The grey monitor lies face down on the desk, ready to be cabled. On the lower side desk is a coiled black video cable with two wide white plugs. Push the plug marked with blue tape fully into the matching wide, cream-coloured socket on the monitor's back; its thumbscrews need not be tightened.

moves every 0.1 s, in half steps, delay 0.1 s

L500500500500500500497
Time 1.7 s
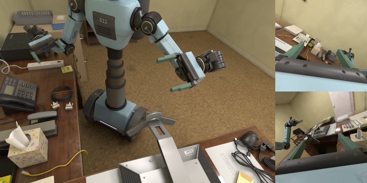C544 R411613414563507422423523440110e387658512 L533588358407508464464464586110e584636432

R493500505 L494506496504498498500
R486500513 L482518488507498497495
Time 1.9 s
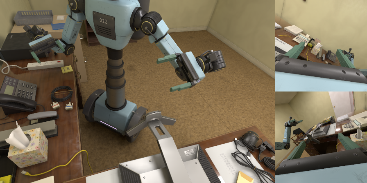C544 R410613414562507422423523440110e387658513 L532588358407508464463464586107e584636432

R472500525 L465532478512494493500
R459500537 L450546469518492490493
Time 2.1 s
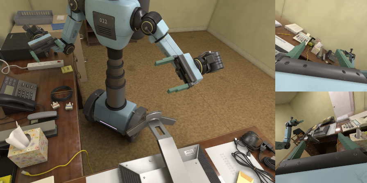C544 R407613417562507422423523440110e386657515 L529592356408512462461461583102e584635432

R448500546 L435558465522490486500
R440500552 L425566462526488485494
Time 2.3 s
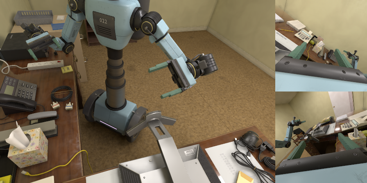C544 R402613422562507422423523440110e384656520 L522598352410520461456456578095e585633431

R440500552 L418570466526488485500
R448500546e496494532 L414568472527488486494
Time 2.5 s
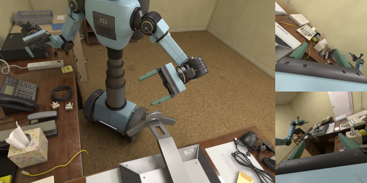C544 R395613428562507422423523440110e382655525 L513605348413529459450452572089e586630428

R460500534 L410566482527488486500
R473500523 L407564492524488485494e488472453
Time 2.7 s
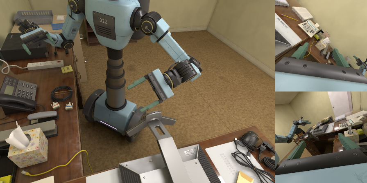C544 R391613432562507422423523440110e382654528 L503613346417538459444447564083e586626423

R484500513 L406560503522490486500e472488451
L405558512523490488495e456504449
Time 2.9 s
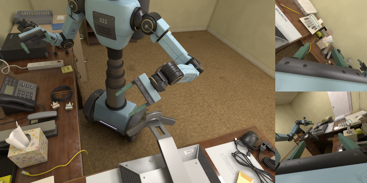C544 R389613434563507422423523440110e382654529 L493619346421545459439445558077e584624418

L405556521523490488500e443520453
L404552530523490488494e429532456
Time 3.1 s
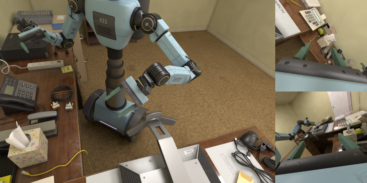C544 R389613434563507422423523440110e382654529 L483626348424553461435443550072e577626413

L408550539522490486500e421536462
L411548547522490486494
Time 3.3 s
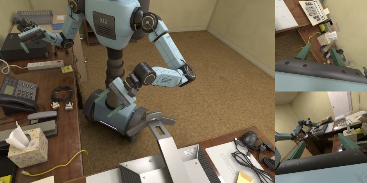C544 R389613434563507422423523440110e382654529 L472631352429560463430443543066e569630409

L415546556523490488500
L420544567523490488493
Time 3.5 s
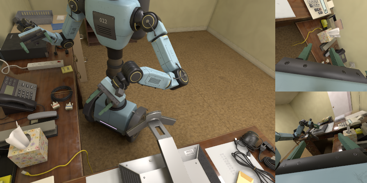C544 R389613434562507422423523440110e382654529 L463637358433566466426443535060e560634406

L428542576524490485500
L434538585526488485494
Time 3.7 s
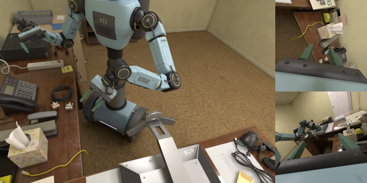C544 R389613434563507422423523440110e382654529 L455641366438572469421444527053e551638405

L441536591527488486500
L447534595527490486494
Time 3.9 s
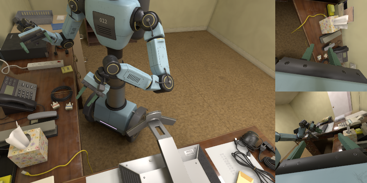C544 R389613434563507422423523440110e382654529 L449645376444578474417447518047e542640405

L451532599527490486500
L454532600524490485494e433512505
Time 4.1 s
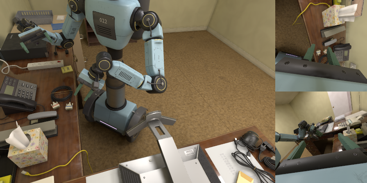C544 R389613434563507422423523440110e382654529 L443649387449584480414450509041e534643406

L454542596524490485500e444504500
L454554590523490488495e452502499
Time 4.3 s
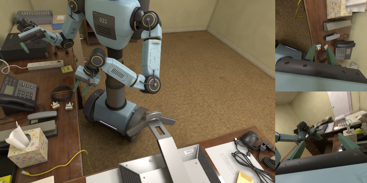C544 R389613434563507422423523440110e382654529 L438653397454588485411454502035e527644406

L452566577519492489500e456512514
L453578564518494490496
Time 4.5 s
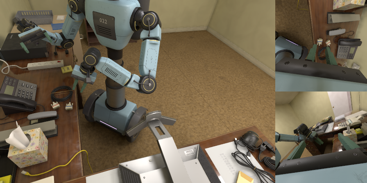C544 R389613434563507422423523440110e382654529 L433660406458590491409458495030e522645407

L454588550515494494500
L457596536509496496500
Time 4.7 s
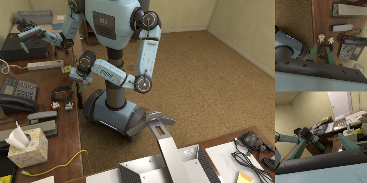C544 R389613434563507422423523440110e382654529 L427672413462592496408462490026e518648412

L461592521506498498500
L467586510
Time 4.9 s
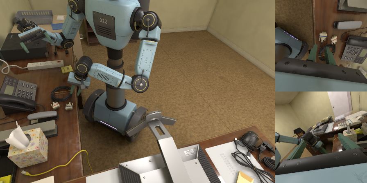C544 R389613434563507422423523440110e382654529 L423680414463593497408463489026e516650415

L475568502
L484546498500500500497
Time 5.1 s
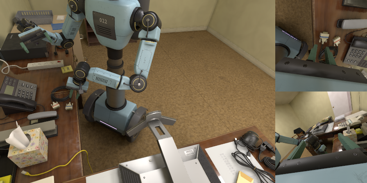C544 R389613434563507422423523440110e382654529 L420689415463593497408463489026e514651418

L492526497
hold
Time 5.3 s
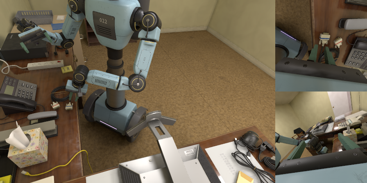C544 R389613434563507422423523440110e382654529 L419692415463593497408463489023e514652418

hold
hold
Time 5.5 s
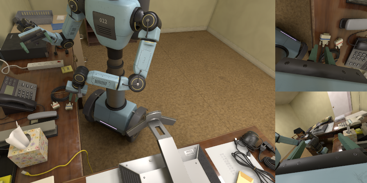C544 R389613434563507422423523440110e382654529 L419691415463593497408463489023e514652419

hold
L492508506500498500497
L482516510500496500500
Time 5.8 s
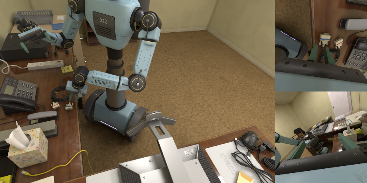C544 R389613434563507422423523440110e382654529 L419692415463593497408463488020e513652419

L476524515500494500500
L472528516500492500497
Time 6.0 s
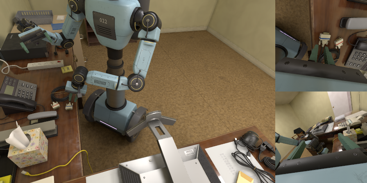C544 R389613434563507422423523440110e382654529 L417694416463593496408463487020e511652421

L475528513499494503500e481500506
L483524507e487492490
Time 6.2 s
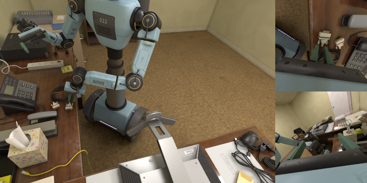C544 R389613434563507422423523440110e382654529 L414697418463593496409463484017e508653422

L489520500500498500500e492492491
L494514501
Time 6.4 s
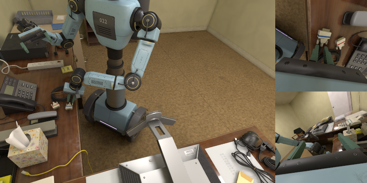C544 R389613434563507422423523440110e382654529 L412700418463593495409462483017e507652421

L496508500
hold
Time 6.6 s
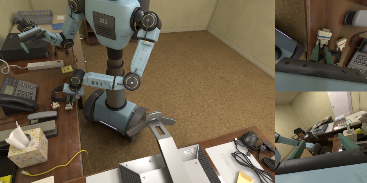C544 R389613434563507422423523440110e382654529 L412701418463593495409463483017e507652421

R500500500 L500502500
hold
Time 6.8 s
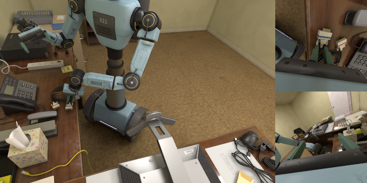C544 R389613434563507422423523440110e382654529 L412701418463593495409463483017e507652421

hold
L501502497
L501504497500500500483
hold
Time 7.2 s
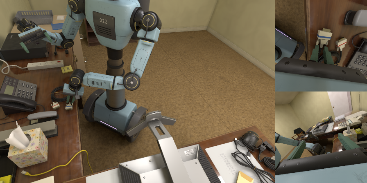C544 R389613434563507422423523440110e382654529 L412701418463593495409463483009e507652421

L499504498
hold
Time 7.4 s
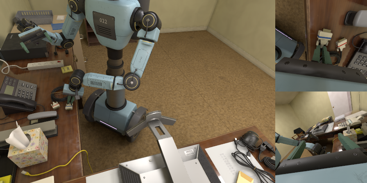C544 R389613434563507422423523440110e382654529 L412701418463593495409463483008e507652421

hold
hold
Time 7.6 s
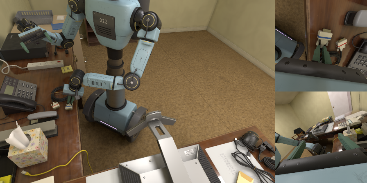C544 R389613434563507422423523440110e382654529 L412701418463593495409462483008e507652421

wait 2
L500500500
L500492500
L500482500
L499470503
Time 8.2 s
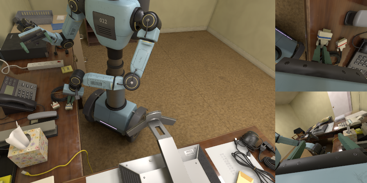C544 R389613434563507422423523440110e382654529 L412699418463593495409463483008e507651421

L500464504
L499464503
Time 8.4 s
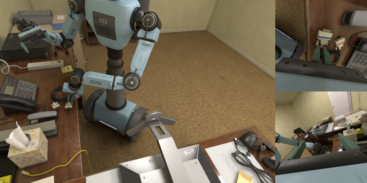C544 R389613434563507422423523440110e382654529 L412697418463593495409463483008e507651420

L499470503
L499482503
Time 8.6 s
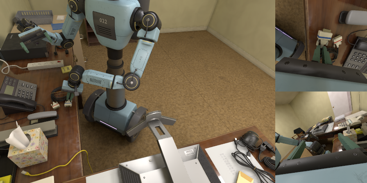C544 R389613434563507422423523440110e382654529 L412693419463593495409463483008e506650419

hold
L500498500
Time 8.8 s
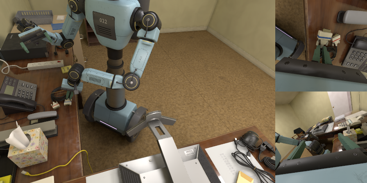C544 R389613434563507422423523440110e382654529 L412692419463593495409463483008e506650419

hold
L500496500
L500480504497500499500
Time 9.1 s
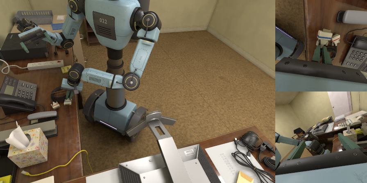C544 R389613434563507422423523440110e382654529 L412691419463593495409463483008e506650419

L498460510493500499500e489484481
L498436516490500498500e480470469
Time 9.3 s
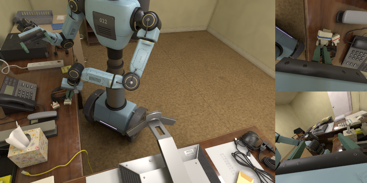C544 R389613434563507422423523440110e382654529 L412689420463593493409463484008e505649418

L502416519488500497500e473458462
L505400517485502496500e466440447
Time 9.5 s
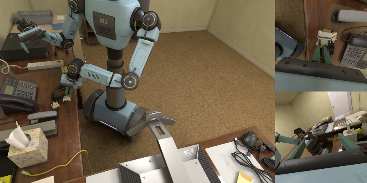C544 R389613434563507422423523440110e382654529 L411681421464593489408463485008e502644413

L514392512483502496500e465420434
L524390501483500496500e472404429
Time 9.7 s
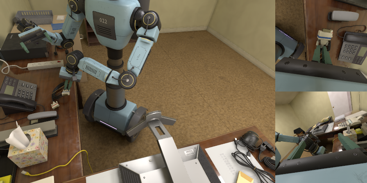C544 R389613434563507422423523440110e382654529 L412670423465592483408463488008e499636406

L533394490485500496500e483394429
L543398477485502496500e498386429
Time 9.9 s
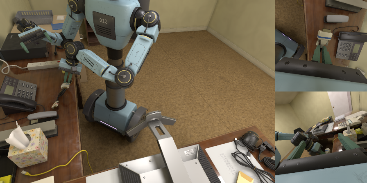C544 R389613434563507422423523440110e382654529 L415658423466591477407463491008e496625399

L549404466488502497500e517378432
L556412459489502496500e533392445
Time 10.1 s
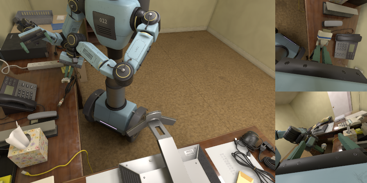C544 R389613434563507422423523440110e382654529 L420647420467590472407464494008e498612391

L563418449490502498500e552400454
L567424443490502498500e570416459
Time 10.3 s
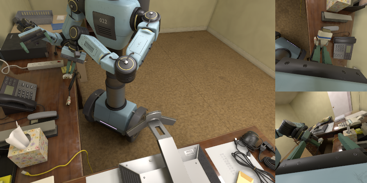C544 R389613434563507422423523440110e382654529 L427638416468589469406465496008e503601386

L568428440490502498500e576434470
L568432440490502498500e582430478
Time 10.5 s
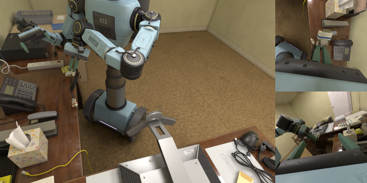C544 R389613434563507422423523440110e382654529 L434630409468588465406466498008e512594383

L570432440491500499500e591432483
L570432440491500499500e592450491
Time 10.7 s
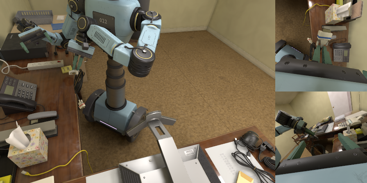C544 R389613434563507422423523440110e382654529 L441622403469587462406466500008e521586381

L570434440491502499500e590466501
Re501500502 L570432440490502498500e590466507
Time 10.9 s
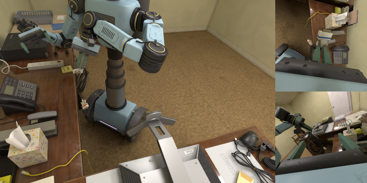C544 R389613434563507422423523440110e383653529 L451613394468585459406466502008e531582381

L571436441490502498500e590472512
L568432440490502498500e588474517
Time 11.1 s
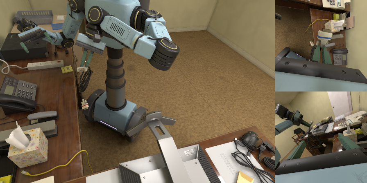C544 R389614434563507422423523440110e382654529 L459607388469584456406467504008e541579382

L567430439491502499500
L570434440491500499500
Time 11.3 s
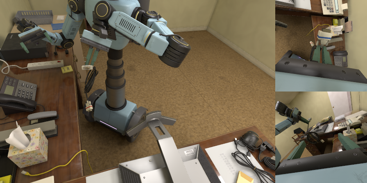C544 R389613434563507422423523440110e382654529 L464601383469583454406468506008e550577384

L571434441491502499500
L576438444490504498500
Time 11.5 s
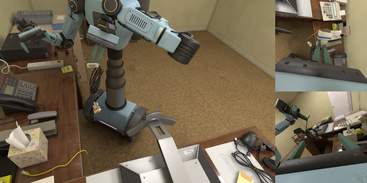C544 R389613434563507422423523440110e382654529 L472594376469582451406468507008e559576387

L580442448491504499500
L588448456493508499500
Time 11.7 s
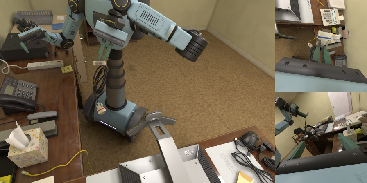C544 R389613434563507422423523440110e382654529 L480587370468580449405469510008e567575391

L594454460493510499500
L600464468496512500500
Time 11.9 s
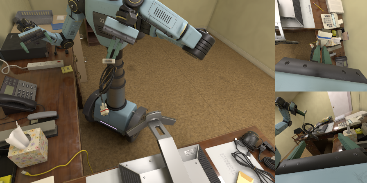C544 R389613434563507422423523440110e382654529 L490582366467579448406469514008e575576396

L603472476496514500500
L606480483497518499500
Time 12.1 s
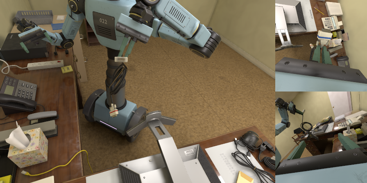C544 R389613434563507422423523440110e382654529 L501578362464578449407470519008e584577403

L606486489497520499500
L607492496498520501500
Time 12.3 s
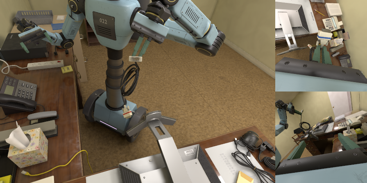C544 R389613434563507422423523440110e382654529 L515576360460577451409470528008e591579411

L608498499500520500500
L609500501500522500500
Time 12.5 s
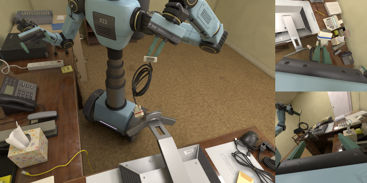C544 R389613434563507422423523440110e382654529 L527576360456577454411470534008e598580420

L609500501500522500500
L610500503502522499500
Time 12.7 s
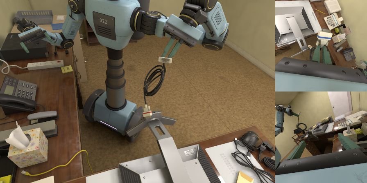C544 R389613434563507422423523440110e382654529 L536576360453577457414470540008e602581428

L610500503501522497500
L609500501499522498500
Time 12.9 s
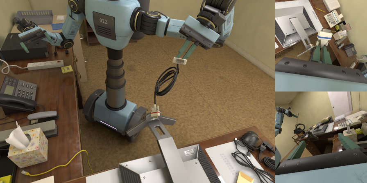C544 R389613434563507422423523440110e382654529 L548576361450577461417469547008e604581433

L609502501499520498500e506506515
L609506501502522499500e499506498
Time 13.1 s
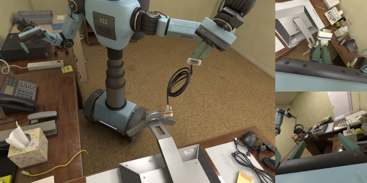C544 R389613434563507422423523440110e382654529 L560576361447577465421470554008e604581435

L606516498504522498500
L595540494508520494500
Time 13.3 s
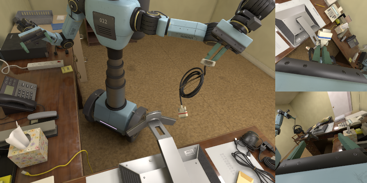C544 R389613434563507422423523440110e382654529 L572577361444577470426469560008e604582434

L582564489511520491500
L556588485514516487500
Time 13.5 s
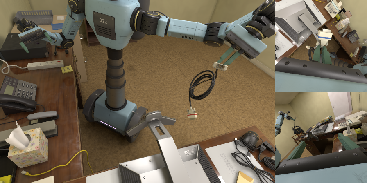C544 R389613434563507422423523440110e382654529 L582582360443579477430469564008e603581432

L535604481518512486500
L519608479520508485500
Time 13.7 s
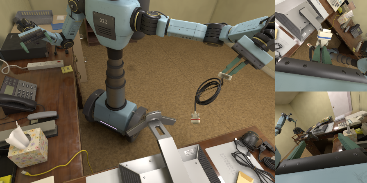C544 R389613434563507422423523440110e382654529 L588592358446583485432468566008e603581430

L510610478520508485500
L508610479518508486500
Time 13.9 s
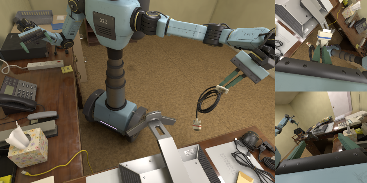C544 R389613434563507422423523440110e382654529 L589604356450586493433466566008e601581428

L508610479518506486500
L507608480516504487500
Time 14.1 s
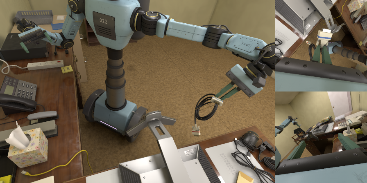C544 R389613434563507422423523440110e382654529 L590616353454589500433465566008e600582424

L501608478512502488500
L496606476509500492500
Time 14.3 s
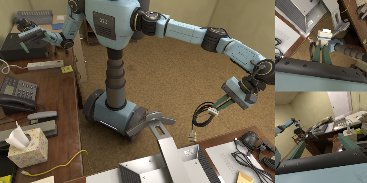C544 R389613434563507422423523440110e382654529 L591628351458591506432465565008e597584419

L492606475508498494500
L487606475505496496500
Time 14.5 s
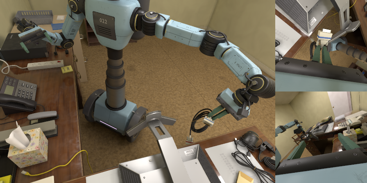C544 R389613434563507422423523440110e382654529 L590640348460591509431464563008e594587415

L482602473503494497500
L474592470503486497500e466528460
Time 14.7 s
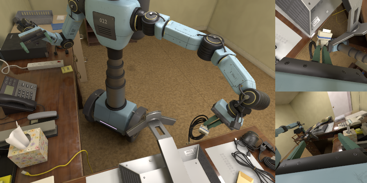C544 R389613434563507422423523440110e382654529 L589652345461592510430464561008e590591410

L467578468503478497500
L464548472501474497500
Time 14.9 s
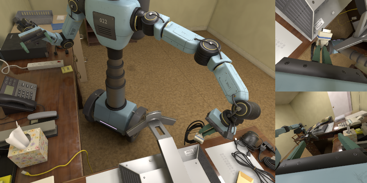C544 R389613434563507422423523440110e382654529 L585662342462592509426464556008e587594406

L466524477502470499500
L467510479502470499500
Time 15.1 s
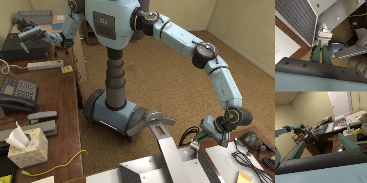C544 R389613434563507422423523440110e382654529 L581667338462592504418464545008e586594406

L468506481502474499500
L477504486502480499500
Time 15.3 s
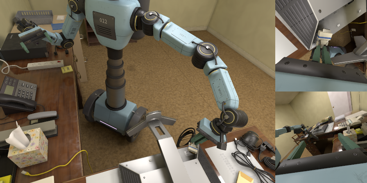C544 R389613434563507422423523440110e382654529 L578667337462592502415464539008e586595406

L485502491502486499500
hold
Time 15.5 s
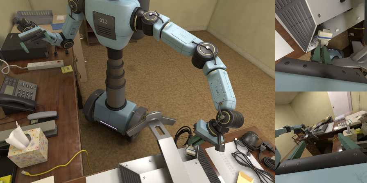C544 R389613434563507422423523440110e382654529 L576668335462593500412464532008e586595406

L497498499
hold
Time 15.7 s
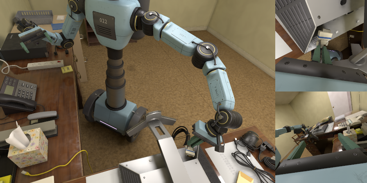C544 R389613434563507422423523440110e382654529 L575668335462593500412464531008e586595406

L500498500
hold
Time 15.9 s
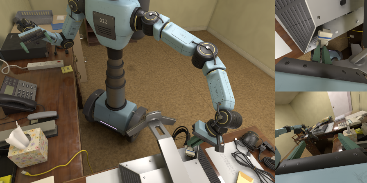C544 R389613434563507422423523440110e382654529 L575668335462593500412464531008e586594406

hold
hold
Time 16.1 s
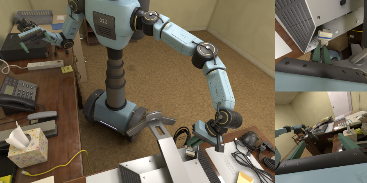C544 R389613434563507422423523440110e382654529 L575668335462593500412464531008e586594406

hold
hold
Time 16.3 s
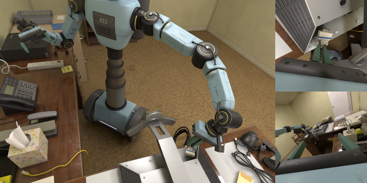C544 R389613434563507422423523440110e382654529 L575668335462593500412464531008e586594406

hold
L488500498503492501500
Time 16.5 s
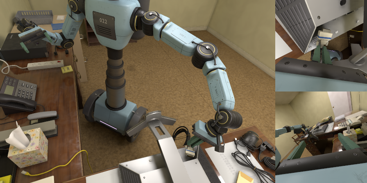C544 R389613434563507422423523440110e382654529 L575668335462593500412464531008e586595406

L476502495505482502500
L466504493506474504500
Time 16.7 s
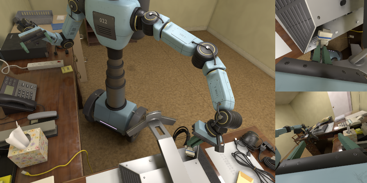C544 R389613434563507422423523440110e382654529 L573668335462592499410463525008e586594406

L459504491508468503500
L455504491510464502500
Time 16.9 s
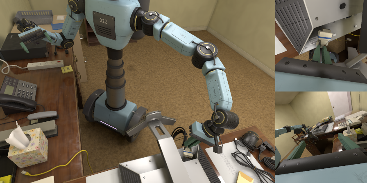C544 R389613434563507422423523440110e382654529 L569669334461592497409462516008e586594406

L455504491511466504500
L459500489513468505500
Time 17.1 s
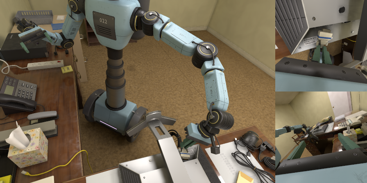C544 R389613434563507422423523440110e382654529 L564669333461592495408461502008e586595406

L463498490518468506500
L469494489521470504500
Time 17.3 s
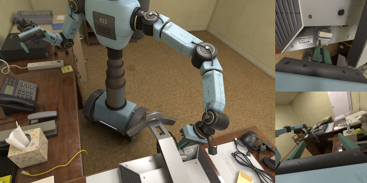C544 R389613434563507422423523440110e382654529 L560669332459591496409459489008e584595404

L472492490524474505500
L479492492519480505500
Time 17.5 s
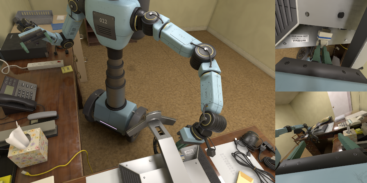C544 R389613434563507422423523440110e382654529 L557669331458591499412459476008e581596402

L484494494514486503500
L492496497507492501500
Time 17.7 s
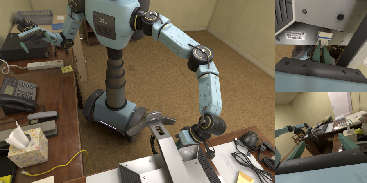C544 R389613434563507422423523440110e382654529 L555668330457590502414460467008e579597400

hold
hold
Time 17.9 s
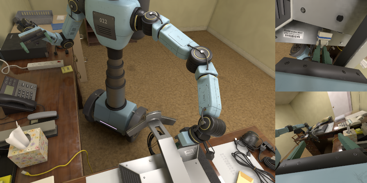C544 R389613434563507422423523440110e382654529 L554668329457590503415460465008e579597400

hold
hold
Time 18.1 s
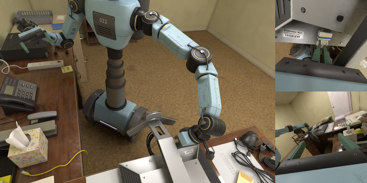C544 R389613434563507422423523440110e382654529 L554668329457590503415460465008e579597400

hold
hold
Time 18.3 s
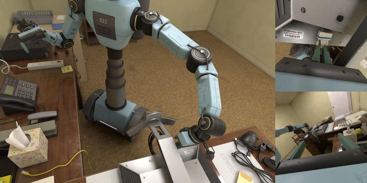C544 R389613434563507422423523440110e382654529 L554668329457590503415460465008e579597400

hold
hold
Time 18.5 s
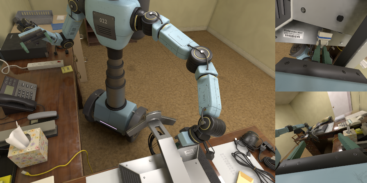C544 R389613434563507422423523440110e382654529 L554668329457590503415460465008e579597400

hold
L501500497502500499500
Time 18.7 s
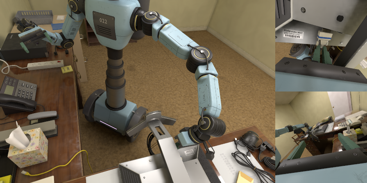C544 R389613434563507422423523440110e382654529 L554668329457590503415460465008e579597400

L502500495504500498500
L501500493
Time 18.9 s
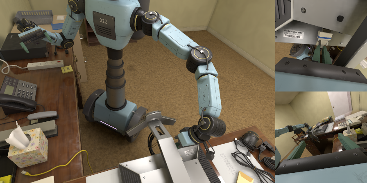C544 R389613434563507422423523440110e382654529 L554668329457590503415461465008e577597399

L501498493
L499496494
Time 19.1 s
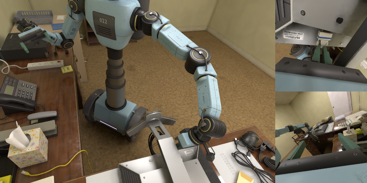C544 R389613434563507422423523440110e382654529 L555668328458591504415462464008e576598398

L498496496
L498494494
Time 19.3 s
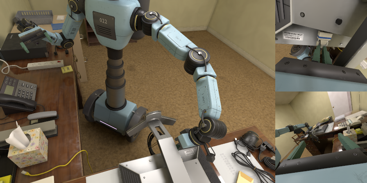C544 R389613434563507422423523440110e382654529 L554668328458590505415462464008e576598397

L498494494
L497494497
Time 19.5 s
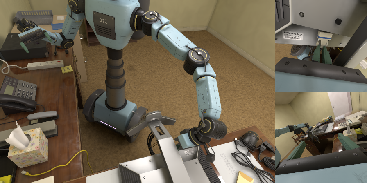C544 R389613434563507422423523440110e382654529 L554668327458591504415462464008e575598397

hold
L499496498498502501500
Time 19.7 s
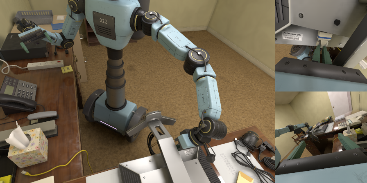C544 R389613434563507422423523440110e382654529 L554667327458591504415462464008e575597397

L501500497494504501500
L502504495490506498500
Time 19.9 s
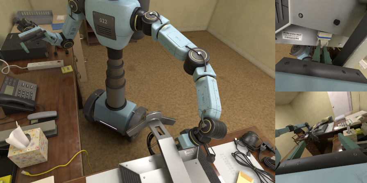C544 R389613434563507422423523440110e382654529 L554667327458591504415462465008e576597397

L505506496488506497500
L507506497488506497500
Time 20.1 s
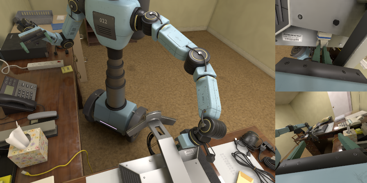C544 R389613434563507422423523440110e382654529 L554668327459591501413462468008e577597398

L507506497490504498500
L507504495
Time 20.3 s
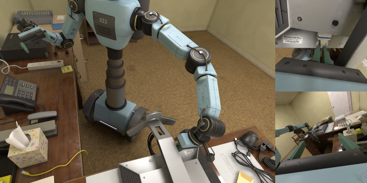C544 R389613434563507422423523440110e382654529 L555669327460592498412461472008e578597399

hold
hold
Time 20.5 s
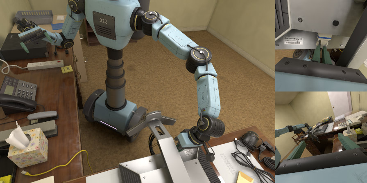C544 R389613434563507422423523440110e382654529 L555670327460592498412461473008e578597399

hold
hold
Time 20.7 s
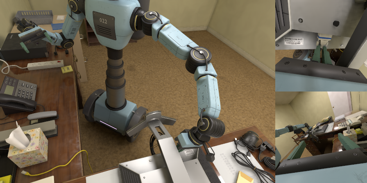C544 R389613434563507422423523440110e382654529 L555670327460592498412461473008e578597399

hold
hold
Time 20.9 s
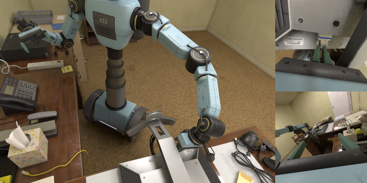C544 R389613434563507422423523440110e382654529 L555670327460592498412461473008e578597399

hold
hold
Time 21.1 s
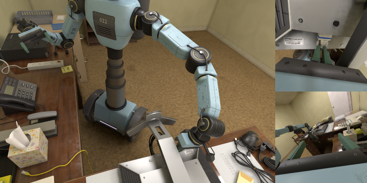C544 R389613434563507422423523440110e382654529 L555670327460592498412461473008e578597399

L502498499
L499498503
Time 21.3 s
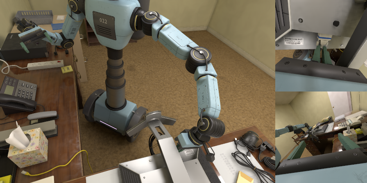C544 R389613434563507422423523440110e382654529 L555670327460592498412461473008e578597399

hold
L499498503500500500500
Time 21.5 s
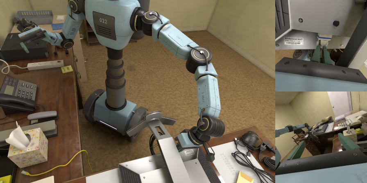C544 R389613434563507422423523440110e382654529 L555670327460592497412461473008e579597400

hold
hold
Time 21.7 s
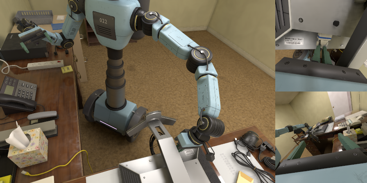C544 R389613434563507422423523440110e382654529 L555670327460592497412461473008e579597400

hold
L501500502500500500510
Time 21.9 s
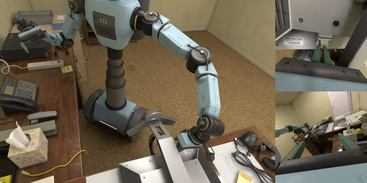C544 R389613434563507422423523440110e382654529 L555670327460592497412461473008e579597400

L500500500500500500509
hold
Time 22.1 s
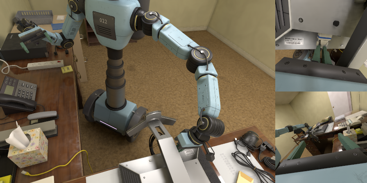C544 R389613434563507422423523440110e382654529 L555669327460592497412461473017e579597400

L502498499
L506488499
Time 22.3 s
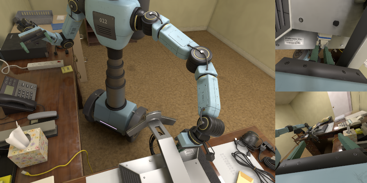C544 R389613434563507422423523440110e382654529 L555669327460592497412461473017e579597400

L515472500500500500503
L526452504
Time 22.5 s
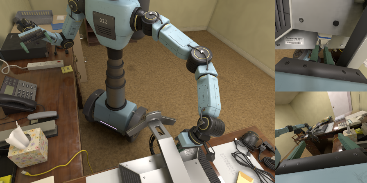C544 R389613434563507422423523440110e382654529 L557667326460592497412461473019e580596400

L535436511500500500511
L545424518
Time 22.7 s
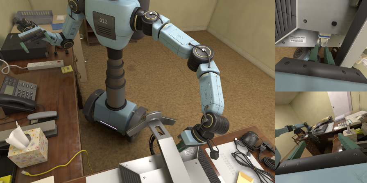C544 R389613434563507422423523440110e382654529 L561660328460592497412461473030e583593402

L547418523500500500507
L543426525
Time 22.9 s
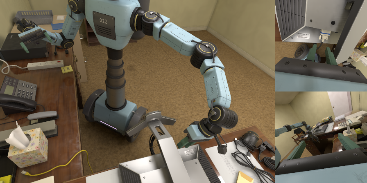C544 R389613434563507422423523440110e382654529 L565653329460592497412461473036e587590406

L537436521501500502503
L529454516
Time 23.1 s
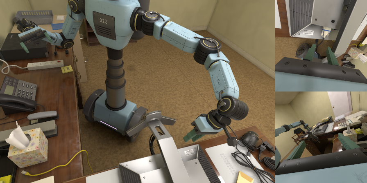C544 R389613434563507422423523440110e382654529 L569645332460592496412461473040e589588409

L517470510
L509486505
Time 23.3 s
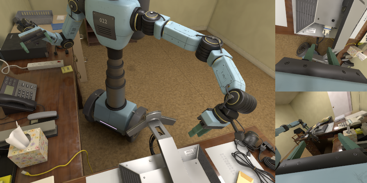C544 R389613434563507422423523440110e382654529 L572641333460592497412461473040e591587410

hold
hold
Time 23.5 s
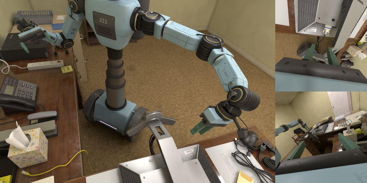C544 R389613434563507422423523440110e382654529 L573640334460592497412461473040e591587410

hold
hold
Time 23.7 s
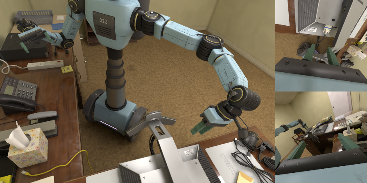C544 R389613434563507422423523440110e382654529 L573640334460592497412461473040e591587410

hold
hold
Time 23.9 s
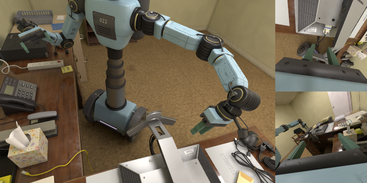C544 R389613434563507422423523440110e382654529 L573640334460592497412461473040e591587410

hold
hold
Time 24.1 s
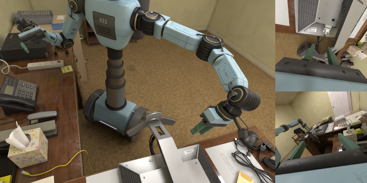C544 R389613434563507422423523440110e382654529 L573640334460592497412461473040e591587410

hold
hold
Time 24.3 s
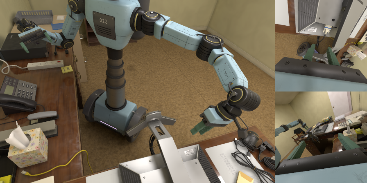C544 R389613434563507422423523440110e382654529 L573640334460592497412461473040e591587410

done
